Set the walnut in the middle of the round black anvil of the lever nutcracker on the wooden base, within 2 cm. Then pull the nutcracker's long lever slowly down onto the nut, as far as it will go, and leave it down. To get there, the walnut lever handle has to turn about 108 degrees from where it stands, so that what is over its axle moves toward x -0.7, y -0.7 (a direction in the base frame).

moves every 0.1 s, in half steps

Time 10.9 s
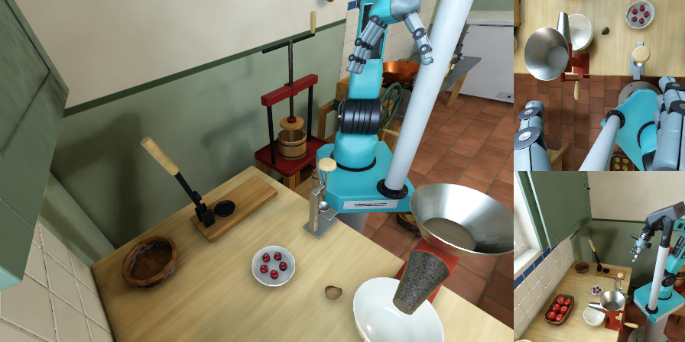C540 R559540369488588455429524567106t500436622i519562623m500562623r481562623

hold
Ri500502499r500502499
Ri500509496r500509496
Ri500512494r500512494
Ri500519488r500519488
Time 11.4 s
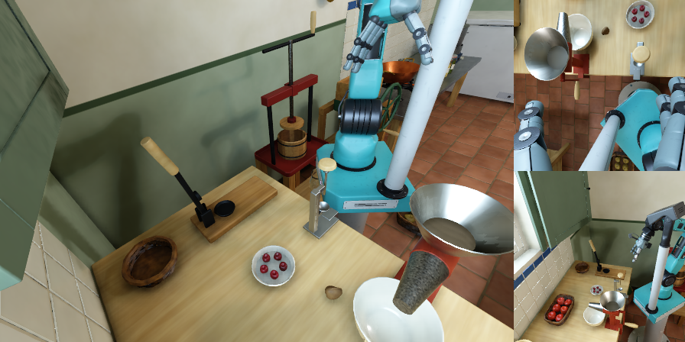C540 R559540369488588455429524567106t500436622i519570620m500562623r481570620

Ri500515490r500515490
Ri500511492r500511492
Ri500506495r500506495
hold
hold
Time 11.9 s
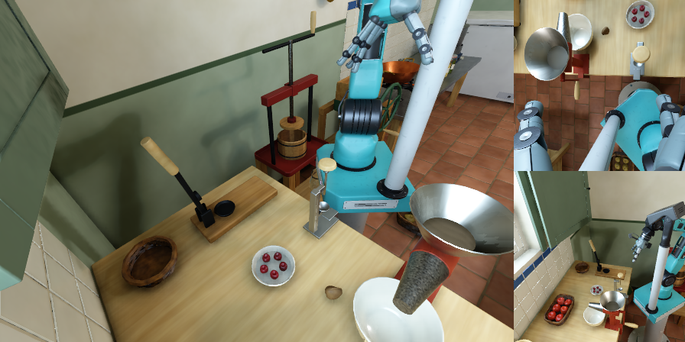C540 R559540369487588455429524567106t500436622i519586609m500562623r481586609

R499506494498498502500t500504500m500496500
R496514487495494503500t500507500m500493500
R492524474491490505500t500510500m500491500
R488538462489484508500t500511499m500490499
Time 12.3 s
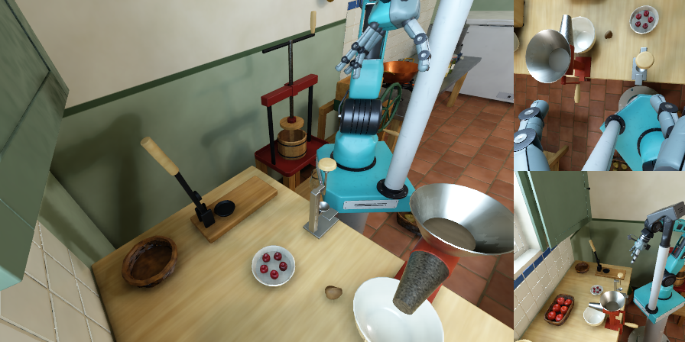C540 R558543366487586451426525563098t500443622i519586608m500555624r481586608

R482550450486478510500t500509499m500490499
R476558446486474510500t500508500m500489500
R470562445486470510500t500506500m500489500
R466560446486470510500t500506500m500489500
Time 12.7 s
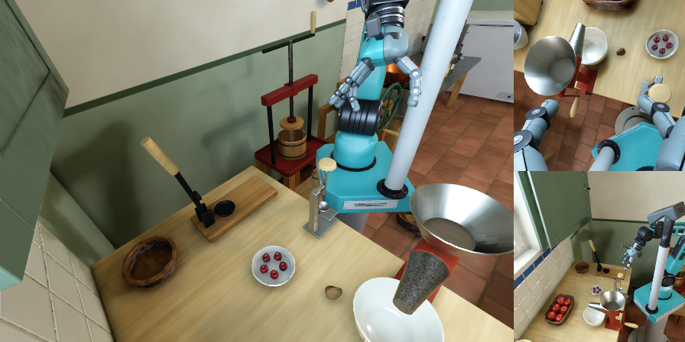C540 R554553356491581442415524547078t500451622i519586608m500544623r481586608

R462558449488470510500t500507500m500495500
R457558451490468511500t500508500m500496500
R455558452491468509500t500508500
R455558452491470509500t500501500i500499500m500491499r500499500
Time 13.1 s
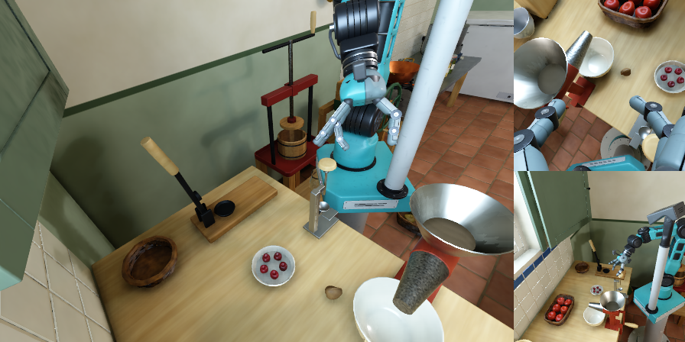C540 R544568343501575434404519521062t500460622i519586608m500536623r481586608

R457558455492470511500t500511499i500497502m500476495r500497502
R458560457492468511500t500499499i500500499m500501500r500500499
R460564459492468509500t500501499
R462568459492468509500t500502500m500507502
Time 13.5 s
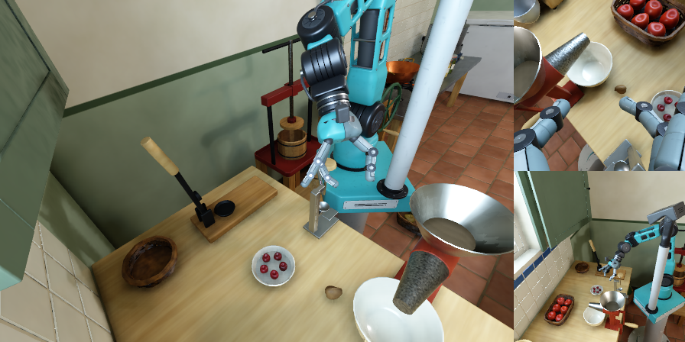C540 R535581333512571431401513496052t500462622i519582612m500529623r481582612

R463574464492468509500t500502500m500505500
R465580468492468509500t500501500m500503500
R470584471492468509500
R476590474490468511500
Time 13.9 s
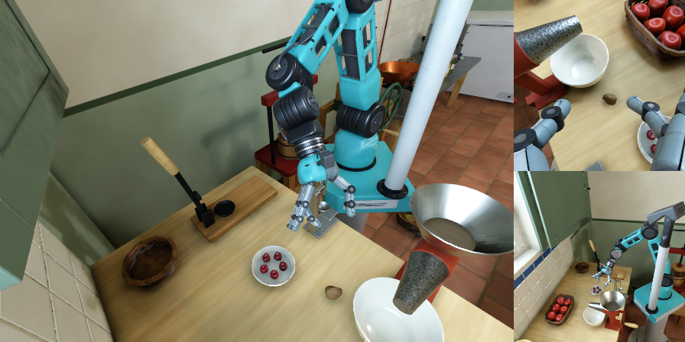C540 R528596326522569431403506474055t500464622i519582612m500533623r481582612

R481596479490468511500
R487598482491470509500
R493592483489474506500
R501582484489476506500
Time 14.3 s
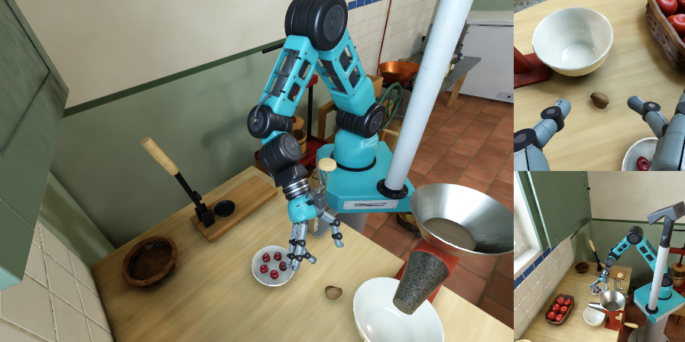C540 R525620321535565433413496450056t500464622i519582612m500534623r481582612

R504564486493482507500
R506544489495488503500
R503524492
R500510498
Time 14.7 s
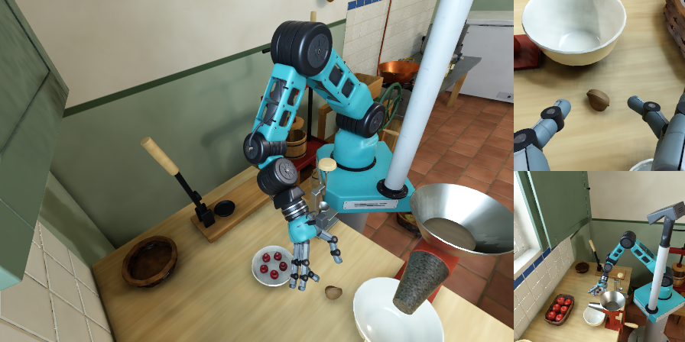C540 R526630318540564434419491442056t500464622i519582612m500534623r481582612

R500502500500500502500
hold
R500498500500500500500
R500506498t500501500m500499500
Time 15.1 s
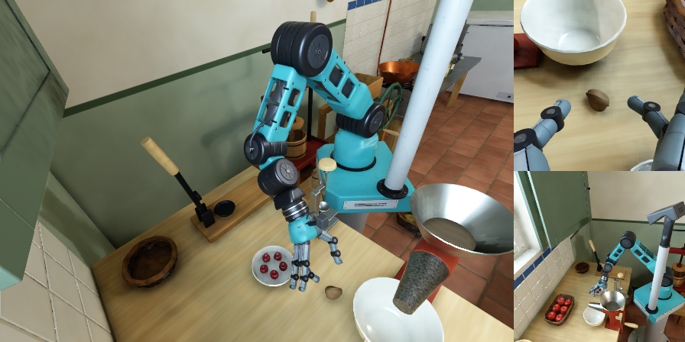C540 R526631318539564434419490442056t500464622i519582612m500534623r481582612

R503518494t500505500i500503497m500493500r500503497
R506532491t500502500i500504496m500498500r500504496
R505542485t500502500m500497500
R507546483i500503497m500501500r500503497
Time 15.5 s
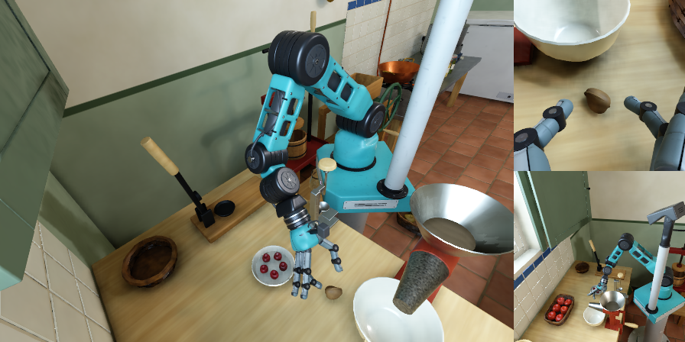C540 R527637316540564434419491442050t500466622i519582612m500531623r481582612

R508542485i500504496m500499500r500504496
R506532487t500503500m500496500
R506522489t500507500m500493500
R505514493t500510500m500490500
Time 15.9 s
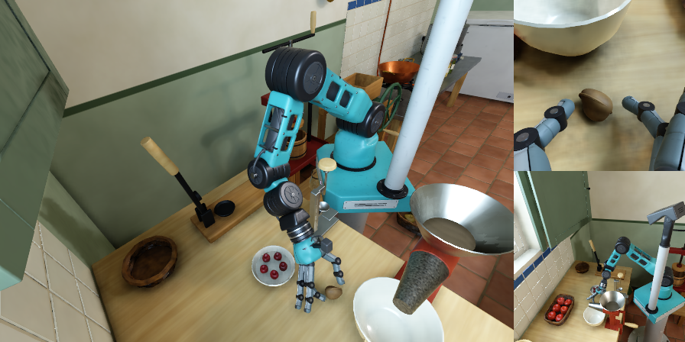C540 R528644313540564434419491442045t500469622i519582612m500528623r481582612

Rt500512500m500489500
Rt500512500m500489500
Rt500508500m500498500
Rt500502499i500503497m500494498r500503497
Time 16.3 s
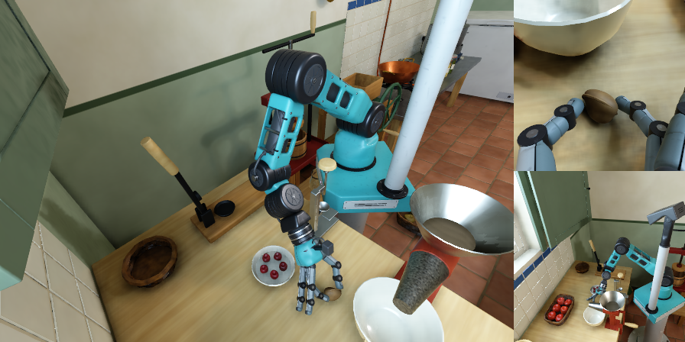C540 R528645312540564434419491442030t500477622i519582612m500522624r481582612

Rt500504498i500501499m500487496r500501499
Rt500507497i500498501m500483494r500498501
Ri500496503m500485495r500496503
Rt500511497i500496503m500485495r500496503
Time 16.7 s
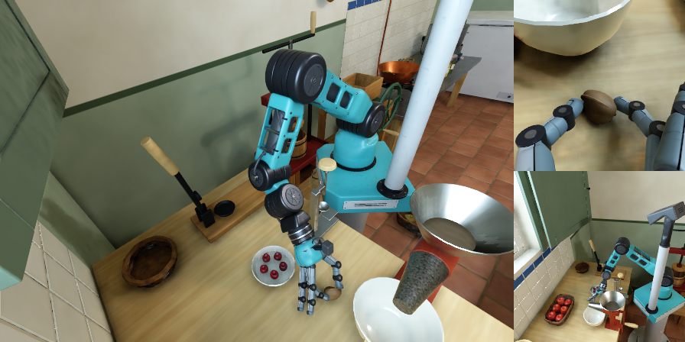C540 R528645312539564434419491442029t500476622i519578615m500520623r481578615

hold
Ri500499500r500499500
R497492504498502500500
R493480507498506498500
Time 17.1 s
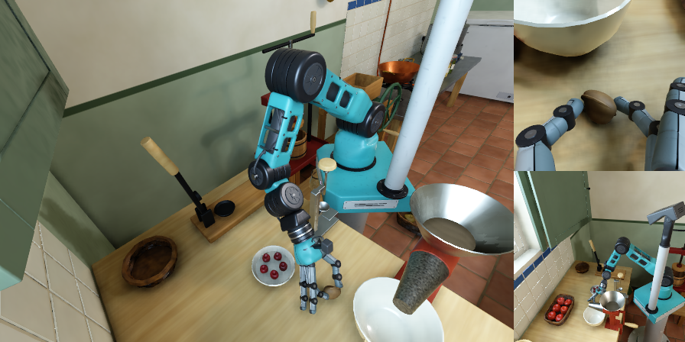C540 R528644313539563433418490443029t500476622i519573619m500520623r481573619

R482464513500508498500
R466450523500508500500
R448448536500512500500
R432454546502514500500
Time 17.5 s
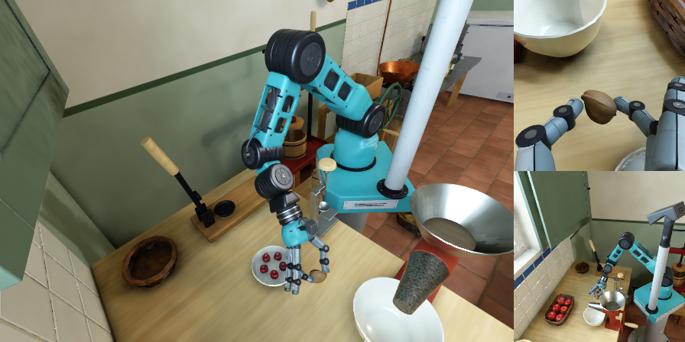C540 R519634319534563430414491450029t500476622i519571620m500520623r481571620

R426466555502520500500
R427478563500526500500
R437486565500530500500
R449492563502534500500
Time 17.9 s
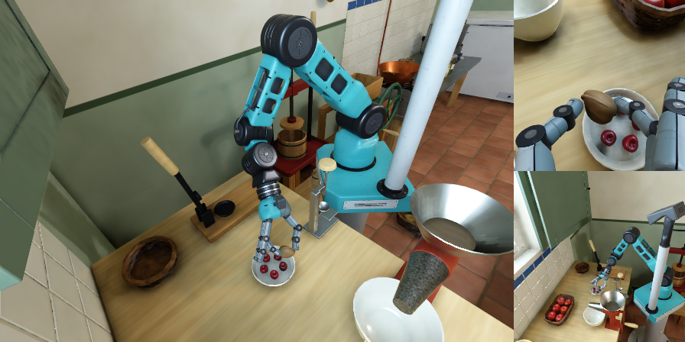C540 R503629333518564425405491469029t500476622i519571620m500520623r481571620

R462496561502536500500
R470500558500536500500
R475500555500534500500
R476500551500534500500
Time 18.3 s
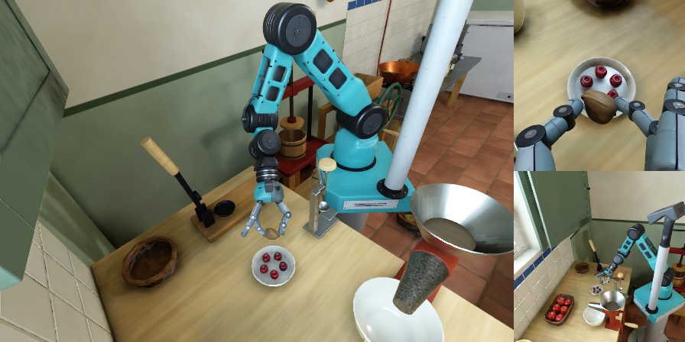C540 R496628345498564423400491496029t500476622i519571620m500520623r481571620

R476502549500536500500
R478502549500536500500
R478500551500536500500
R476500549500534500500
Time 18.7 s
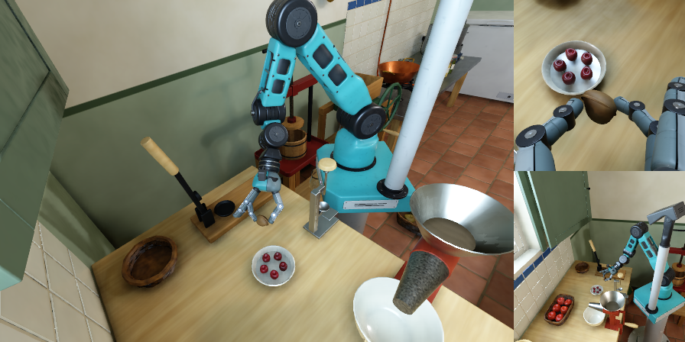C540 R491629355480563425402492520029t500476622i519571620m500520623r481571620

R474500548500534500500
R472500548500536500500
R470498548500536500500
R467496551502536500500
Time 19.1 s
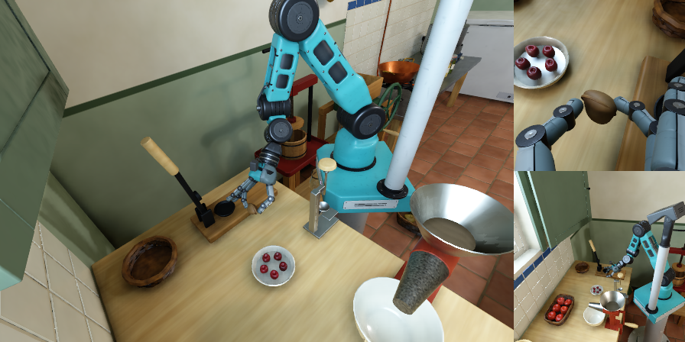C540 R484628368458563435413492548029t500476622i519571620m500520623r481571620

R463496555502536500500
R462498557500534500500
R462498557500532500500
R464496557500530500500
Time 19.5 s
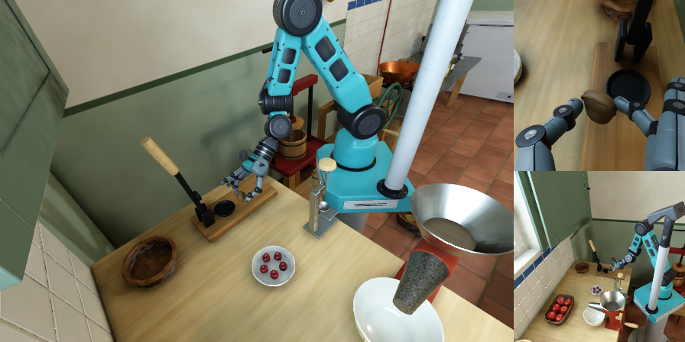C540 R475628380443563447427492568029t500476622i519571620m500520623r481571620

R472496548500524500500
R480500537500518500500
R489500520
R497500508502504500500
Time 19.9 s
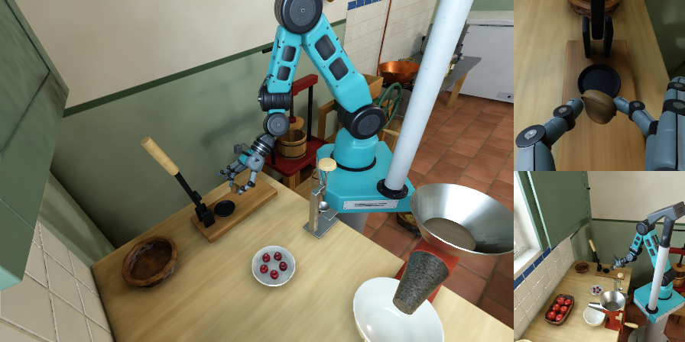C540 R471627387438563454435492576029t500476622i519571620m500520623r481571620

hold
R500500500500500500500
hold
hold
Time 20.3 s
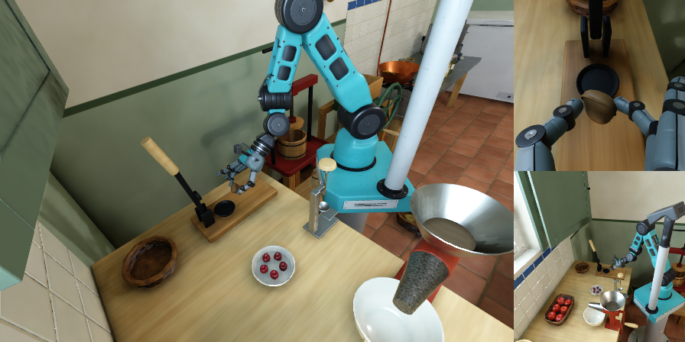C540 R471627387438563454436492576029t500476622i519571620m500520623r481571620

R493504495
R482510487
R471518479
R460526473
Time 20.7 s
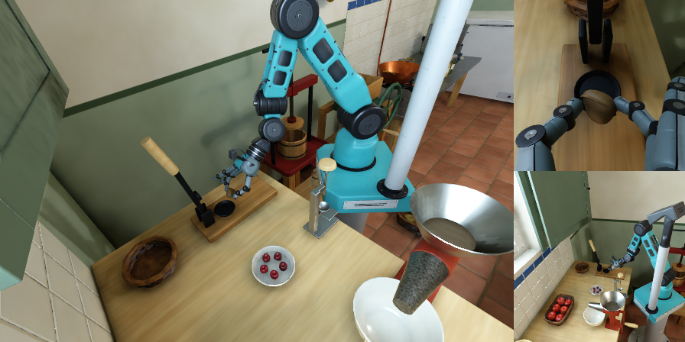C540 R466630384438563454436492576029t500476622i519571620m500520623r481571620

R461532476
R473532479
R482530487
R489526492
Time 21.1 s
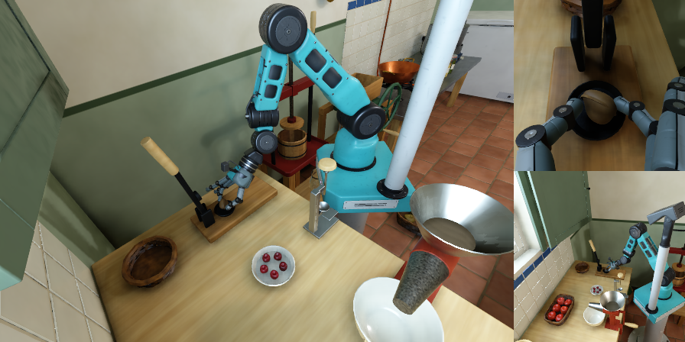C540 R461636380438563454436492576029t500476622i519571620m500520623r481571620

R494516497
R500506500
hold
hold
R500500500500500500500
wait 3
R500500500
hold
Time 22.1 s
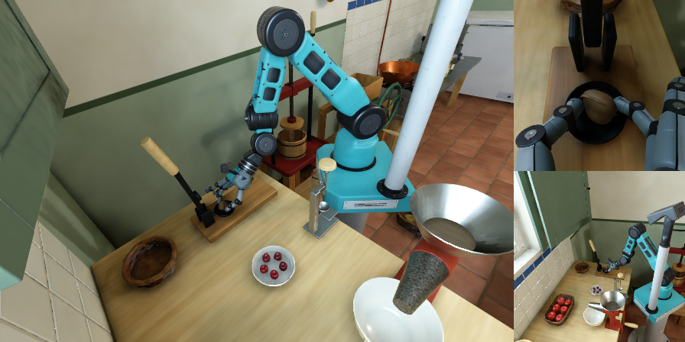C540 R460638380438563454436492576029t500476622i519571620m500520623r481571620

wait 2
Rt500509498m500487496
R500502500t500504499i500501499m500494498r500501499
R500506500t500499500i500501500m500500501r500501500
Ri500501500m500501500r500501500
Rt500499500
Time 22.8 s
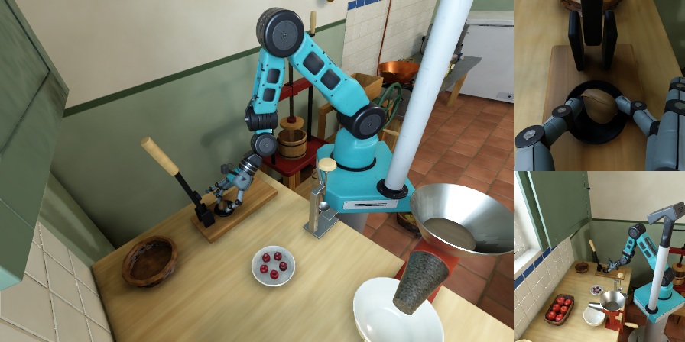C540 R460638380438563454436492576032t500475622i519571620m500522624r481571620

Rt500499500m500500499
Rt500498500i500503498m500502500r500503498
Rt500494500i500505497m500507500r500505497
Rt500493500i500510493m500508500r500510493
Ri500508494r500508494
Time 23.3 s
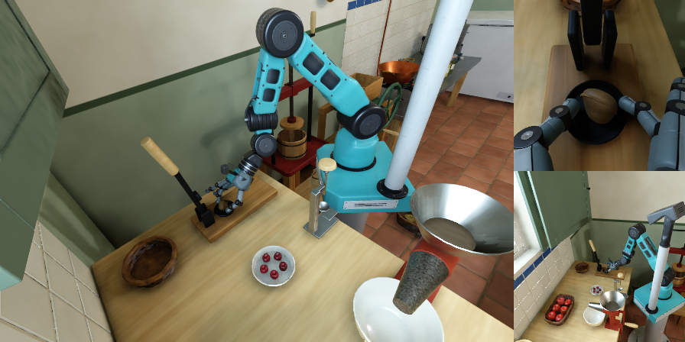C540 R460638380437563454436492576040t500472622i519574618m500527623r481574618

R502500500i500510492m500503500r500510492
Rt500494500i500509493r500509493
Rt500494500i500507494r500507494
Rt500493500
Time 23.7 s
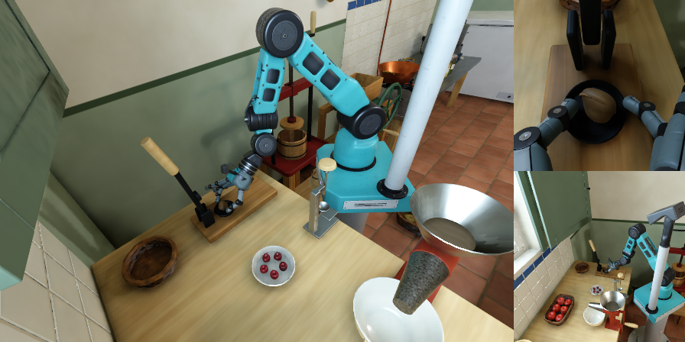C540 R460638380437563454436492576044t500471621i519581613m500530623r481581613

Ri500503497r500503497
Rt500492501i500503498r500503498
hold
R504490499502498498500t500492501i500503497r500503497
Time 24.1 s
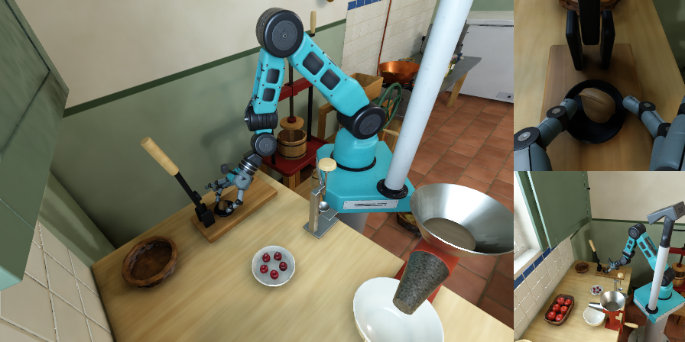C540 R460638380438563454436492576045t500470622i519582612m500530623r481582612

R506474501506496499500t500492501i500504496r500504496
R506452501510494504500t500489500m500504500
R504430501515490508500t500494500m500507500
R499418496520484511500t500494500m500510500
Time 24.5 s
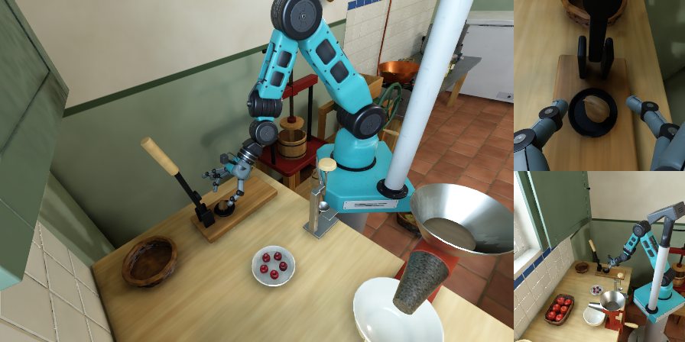C540 R461626380438565456431482571059t500461622i519586609m500534623r481586609

R493416491524480514500t500493500m500511500
R488416488524480514500t500491500m500512500
R484418485524480514500t500492500m500510500
R480416485526480514500
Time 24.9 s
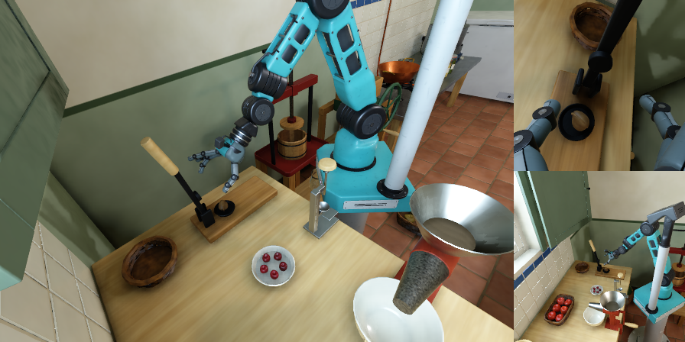C540 R458608377437566459425462554080t500452622i519586608m500547624r481586608

R481410483526478514500
R481404483524478512500
R481400483524480512500
R478398484524480514500
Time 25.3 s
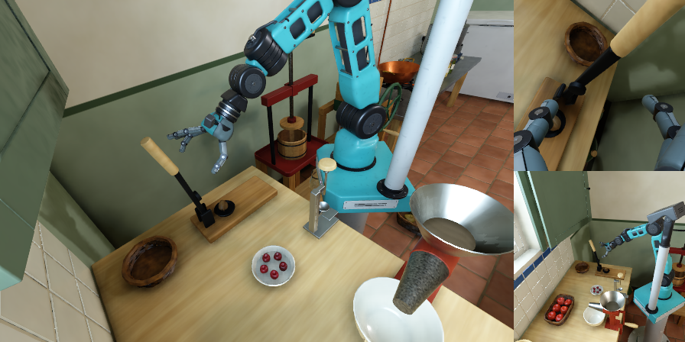C540 R454586374437567461422446533083t500451622i519586608m500549624r481586608

R479398482524480512500
R479402482525480510500
R481410483525478510500
R481424483527478510500
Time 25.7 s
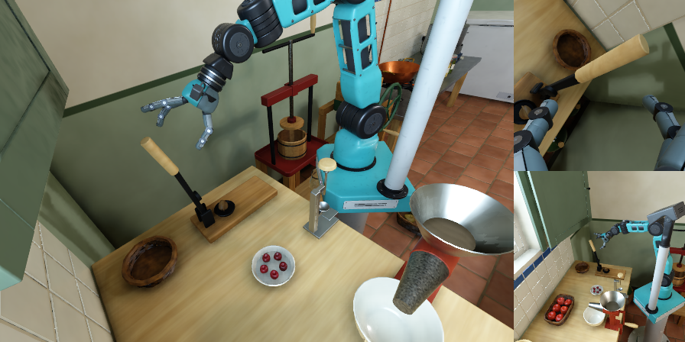C540 R450567370437569464424437512084t500451622i519586608m500549624r481586608

R481442483527478510500
R479464482525476508500
R481484483526476504500
R481502483526476504500
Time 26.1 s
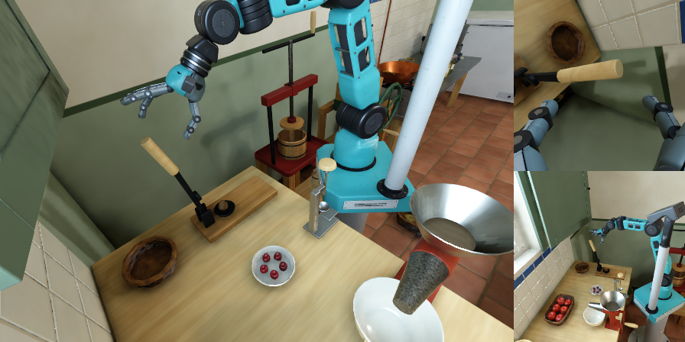C540 R446558367439572467428432485084t500451622i519586608m500549624r481586608

R479514480524476504500
R479520480522478504500
R481524483520480503500
R481524483518480503500
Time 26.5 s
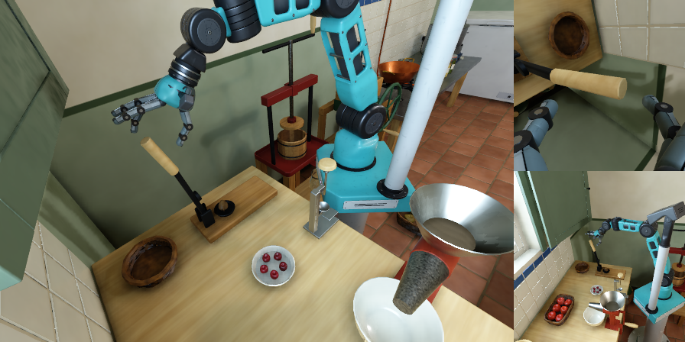C540 R441563362443576470435436459084t500451622i519586608m500549624r481586608

R481520483516482503500
R482514483512486502500
R484510487508490501500
R489504492504494503500
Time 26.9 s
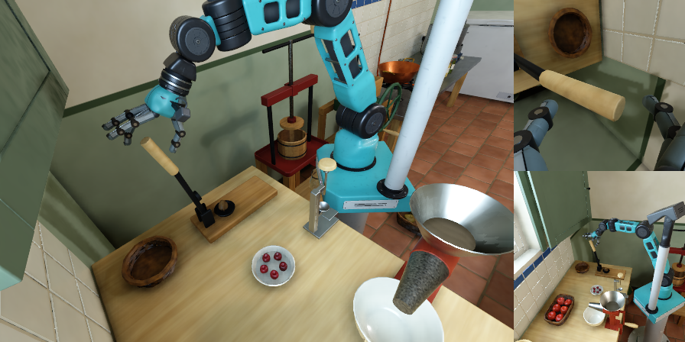C540 R437566359445578471441439448084t500451622i519586608m500549624r481586608

hold
R500498500500500500500
R500500500
hold
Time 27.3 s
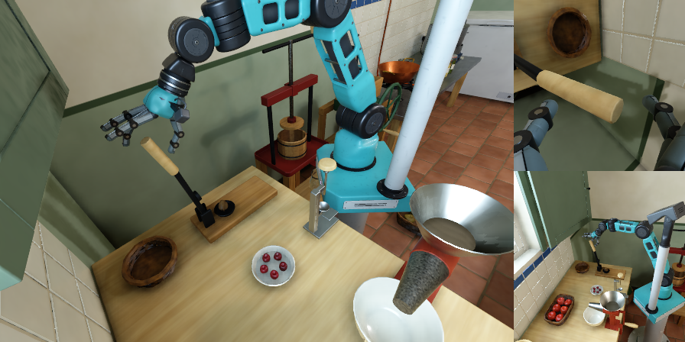C540 R437566358444578471441439447084t500451622i519586608m500549624r481586608

R502508500
R502520500
R502526498
R504526499t500501500
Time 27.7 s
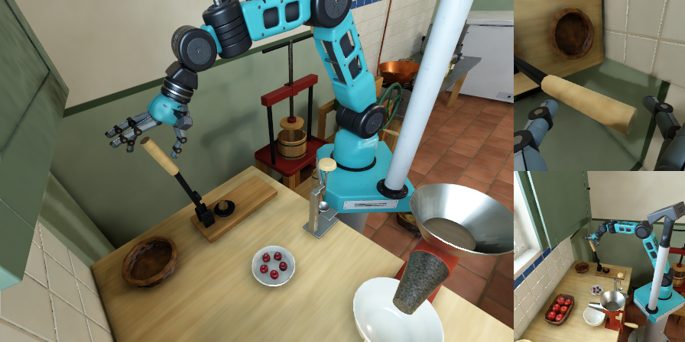C540 R437570358444578471441438447084t500451622i519586608m500549624r481586608

R509516506498500500500t500504500m500497500
R516502515496498499500t500506500m500495500
R523494522496498499500t500508500m500492500
R526494525494496497500t500508500m500491500
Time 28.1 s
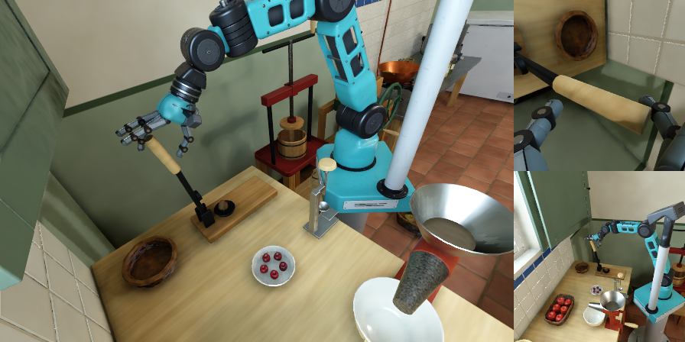C540 R441571362445577468442437448073t500457622i519586608m500544623r481586608

R532494529494494497500t500507500m500502500
R535494532494494497500t500506500
R537496532492494497500t500506500
R537500534492496497500t500506500
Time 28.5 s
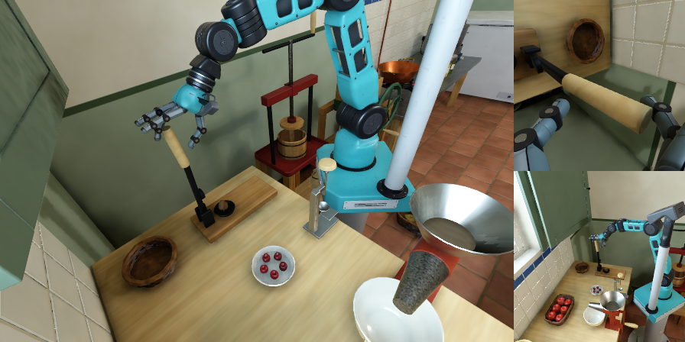C540 R448570368448577462443436449070t500462622i519586608m500547623r481586608

R539502537492496497500t500506500
R539504537492494497500t500505499
R537506534494494497500
R537508534494494499500
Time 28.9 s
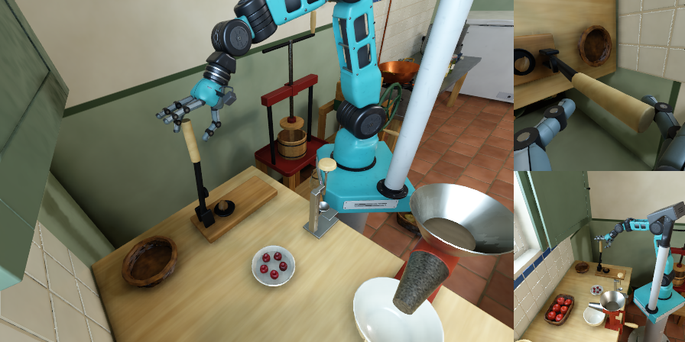C540 R458571376451575456444434450064t500469622i519586608m500548623r481586608

R539512535492494499500t500504500
R539514535492494497500
R537516534492494497500t500504500
R535518534492494497500t500504500
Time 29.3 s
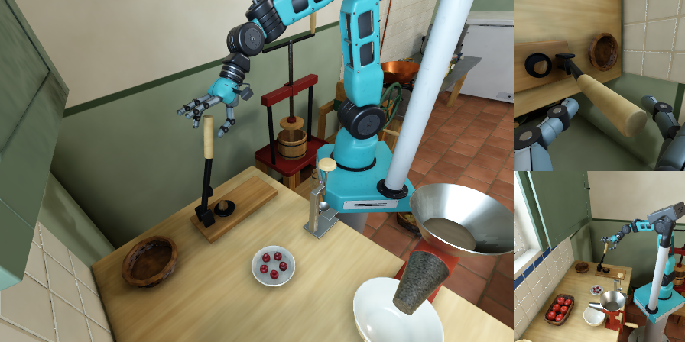C540 R466574384455573449445432452061t500472622i519586608m500547623r481586608

R533522532494492497500t500505500
R533522532494492497500t500502500
R532526529492494497500t500503499i500499501m500494500r500499501
R532528529492494497500t500507498i500497502m500487500r500497502
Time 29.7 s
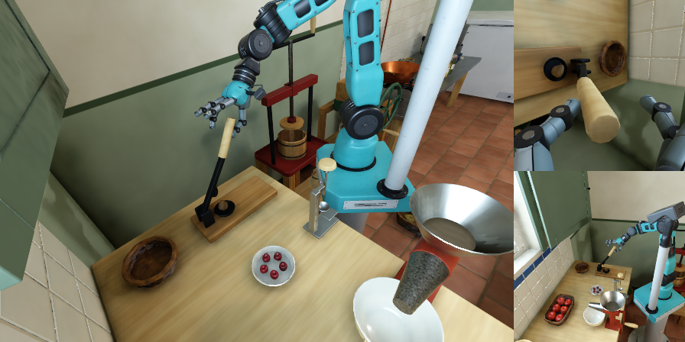C540 R473579391459571443446431452055t500475622i519586609m500544623r481586609

R530530527492494497500t500509498i500495504m500484500r500495504
R528532527492492497500i500495504r500495504
R528534527492492497500t500511498i500495504m500488499r500495504
R526536527492492497500t500512498i500495504m500489498r500495504
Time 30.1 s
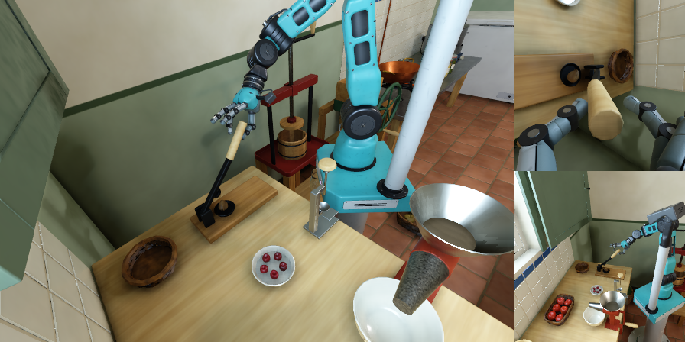C540 R479586396463569438447429453034t500482620i519581613m500530623r481581613

R524536524494492497500t500512498i500494504m500490498r500494504
R525538522494492497500t500499502i500499501m500503501r500499501
R523540522492492497500t500487503i500509493m500498502r500509493
R521542520490492496500t500485502m500496501
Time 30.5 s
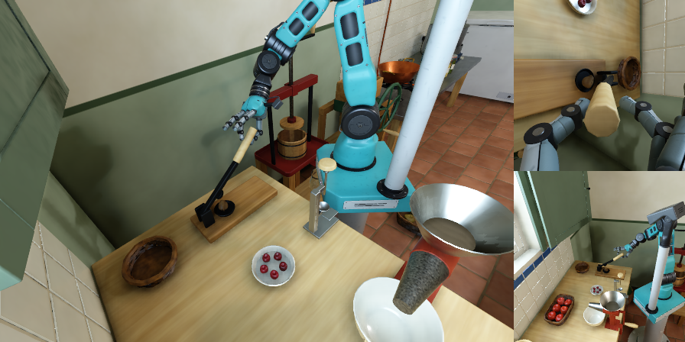C540 R485595402469566431448428454028t500482622i519582612m500525623r481582612

R519544519492492497500t500485501i500507495m500497500r500507495
R519544517492492497500m500498500
R518544515492492497500t500492500m500501500
R516546515492492497500t500495499m500502500
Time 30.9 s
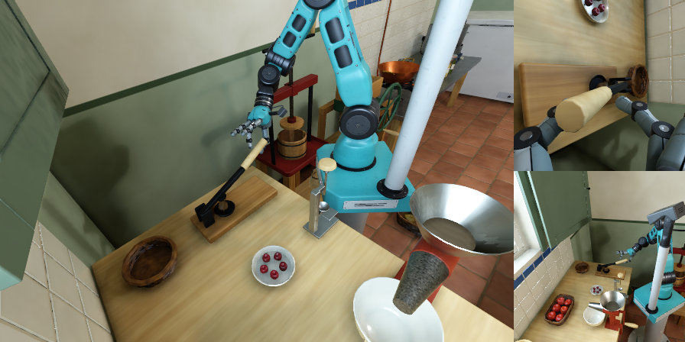C540 R489604405474563427449426455038t500470622i519586608m500522623r481586608

R514546514490490496500
R512546514490490496500t500496499m500499500
R508546511492490497500t500504499m500493498
R507542507494492497500t500509499i500497503m500488497r500497503
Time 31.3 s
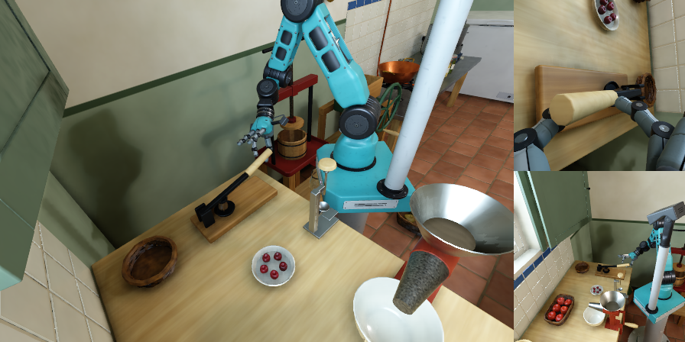C540 R492616408482558420451425456039t500467621i519586609m500520622r481586609

R507536505494494497500t500512499i500495504m500488497r500495504
R505532505t500510499i500495504m500491497r500495504
R504526503i500498502m500497499r500498502
R502522502500498500500t500502500i500502498m500506501r500502498
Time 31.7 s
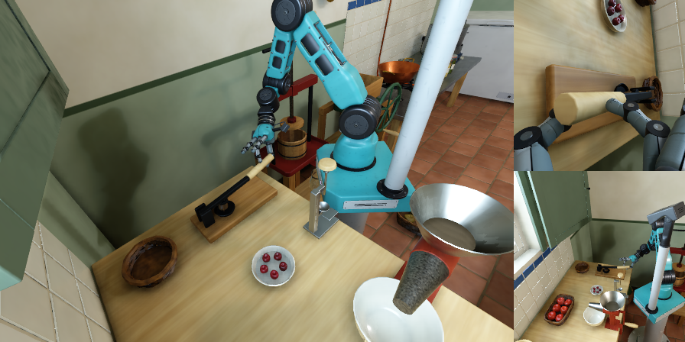C540 R493622409484556419451424457025t500473621i519582612m500513620r481582612

R502520502t500500501i500504496m500512503r500504496
R502518500500500502500t500499501i500504496m500513503r500504496
R502514500
R500510500t500501500m500503500
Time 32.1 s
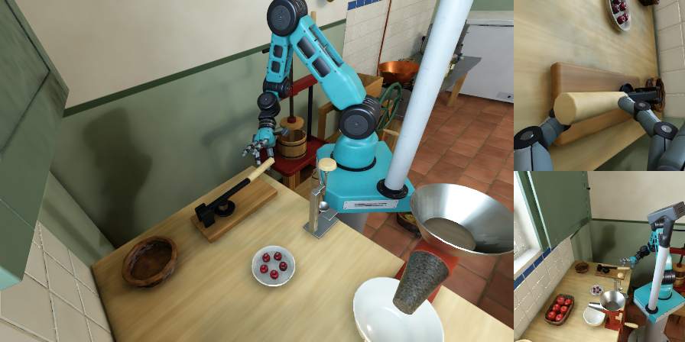C540 R493626410484556418452423457039t500472622i519586609m500525623r481586609

R502512502t500498500m500504500
R504518503498498498500t500500499m500501500
R504522503t500497500m500504500
R502524502t500499500m500501500
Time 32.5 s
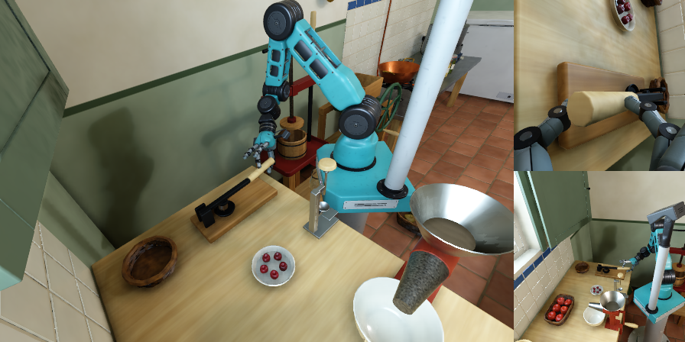C540 R494629410485555418452423458047t500471622i519586608m500533623r481586608

R501526504t500496500m500501500
R502530502t500496500m500497500
R502532500t500493500m500495500
R504530501t500491500m500493501
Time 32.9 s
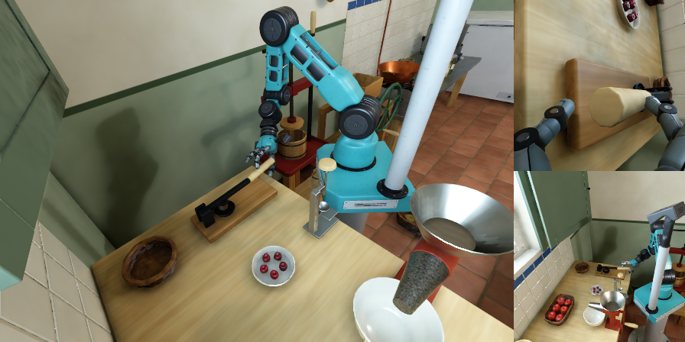C540 R494634411485554417453422458070t500466622i519586608m500551621r481586608

R502528500t500492500m500487502
R502526500t500494500m500481503
R500520500m500474504
Rm500467505
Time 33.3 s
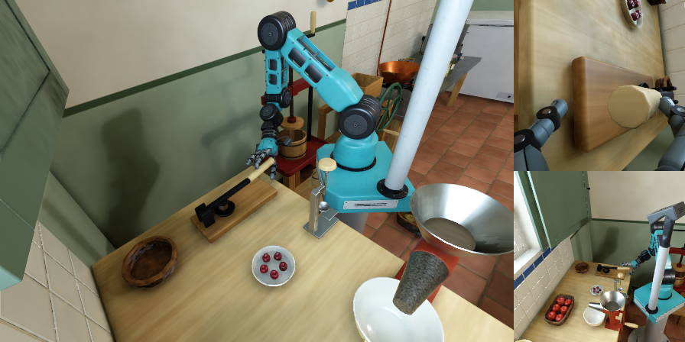C540 R495637411484553417453422459086t500460622i519586608m500561618r481586608

Rm500462504
Rm500458503
Rm500454502
R500514498m500451501
Rm500447499
Rm500444498
R500514498t500495500m500464505
R500504498t500496500i500499501m500477505r500499501
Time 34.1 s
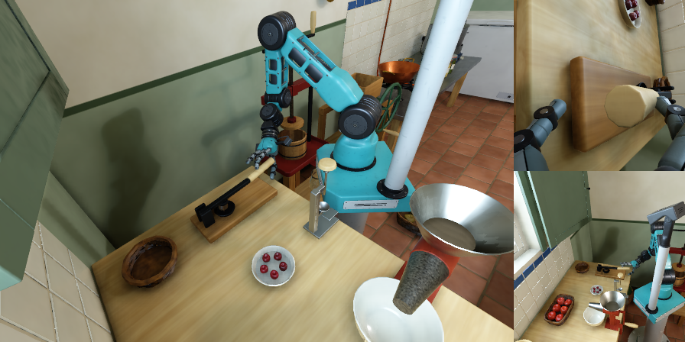C540 R495636411484552416454421459086t500459622i519586608m500559620r481586608

R500490498t500499501i500498502m500479505r500498502
R502472498i500497503m500481504r500497503
R504456501i500496504m500485503r500496504
R515448510t500501500i500495504r500495504
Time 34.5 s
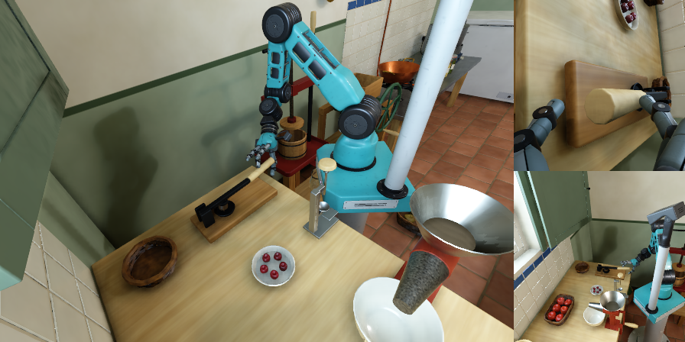C540 R495631411485554418452423458074t500457622i519584610m500546624r481584610

R525446522t500495499i500503498m500503499r500503498
R526444525
R523440520
R516438513
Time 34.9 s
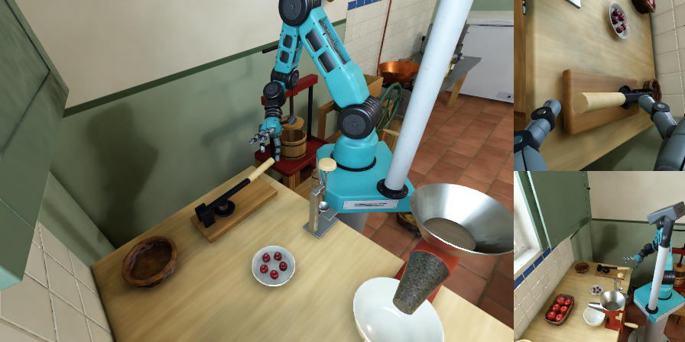C540 R500617416485555418452424457078t500453622i519585609m500546623r481585609

R509434508
R507434507
R507434507
R507434505
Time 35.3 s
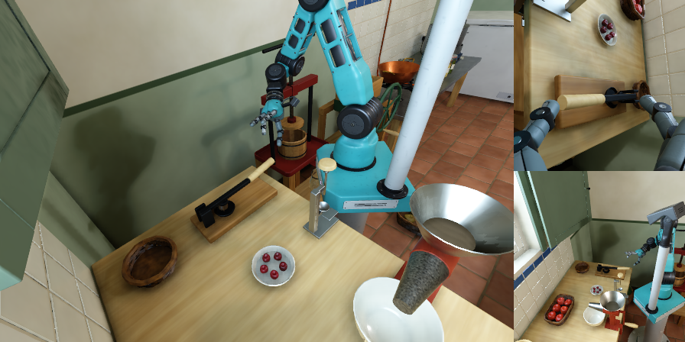C540 R502603418485555418452424457079t500452622i519586609m500546623r481586609

R505436505
R505448505
R503462505
R502478502
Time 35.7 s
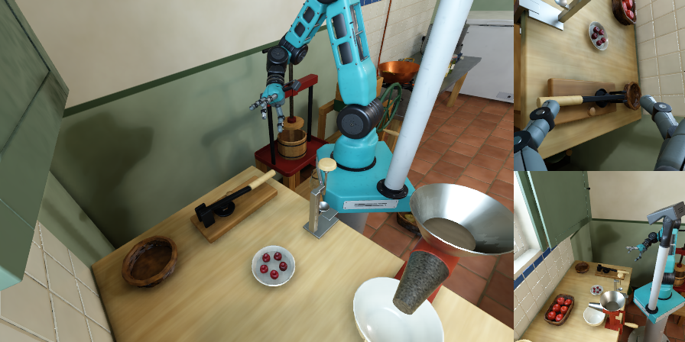C540 R504591419485556418452424457079t500452622i519586609m500546623r481586609

hold
hold
hold
hold
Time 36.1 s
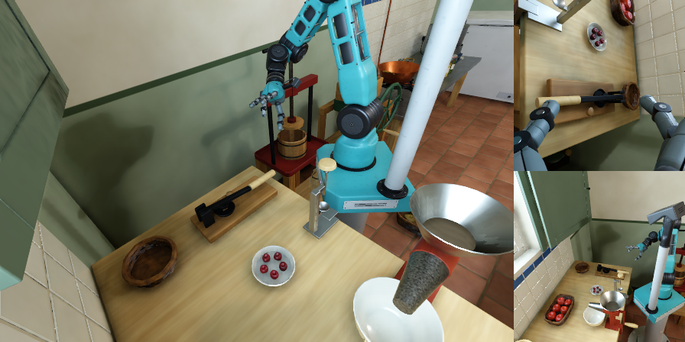C540 R504590419485555418452424457079t500452622i519586609m500546623r481586609

hold
hold
hold
hold
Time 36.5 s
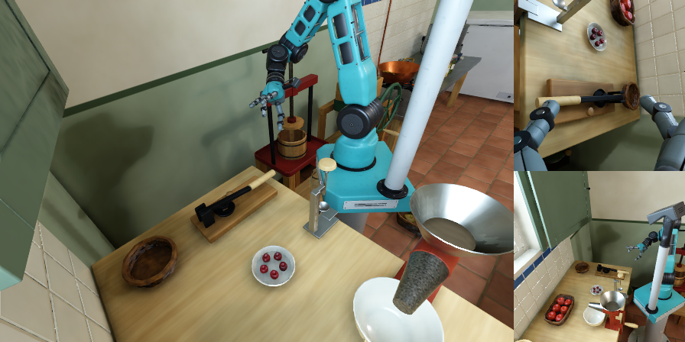C540 R504590419485555418452424457079t500452622i519586609m500546623r481586609

done
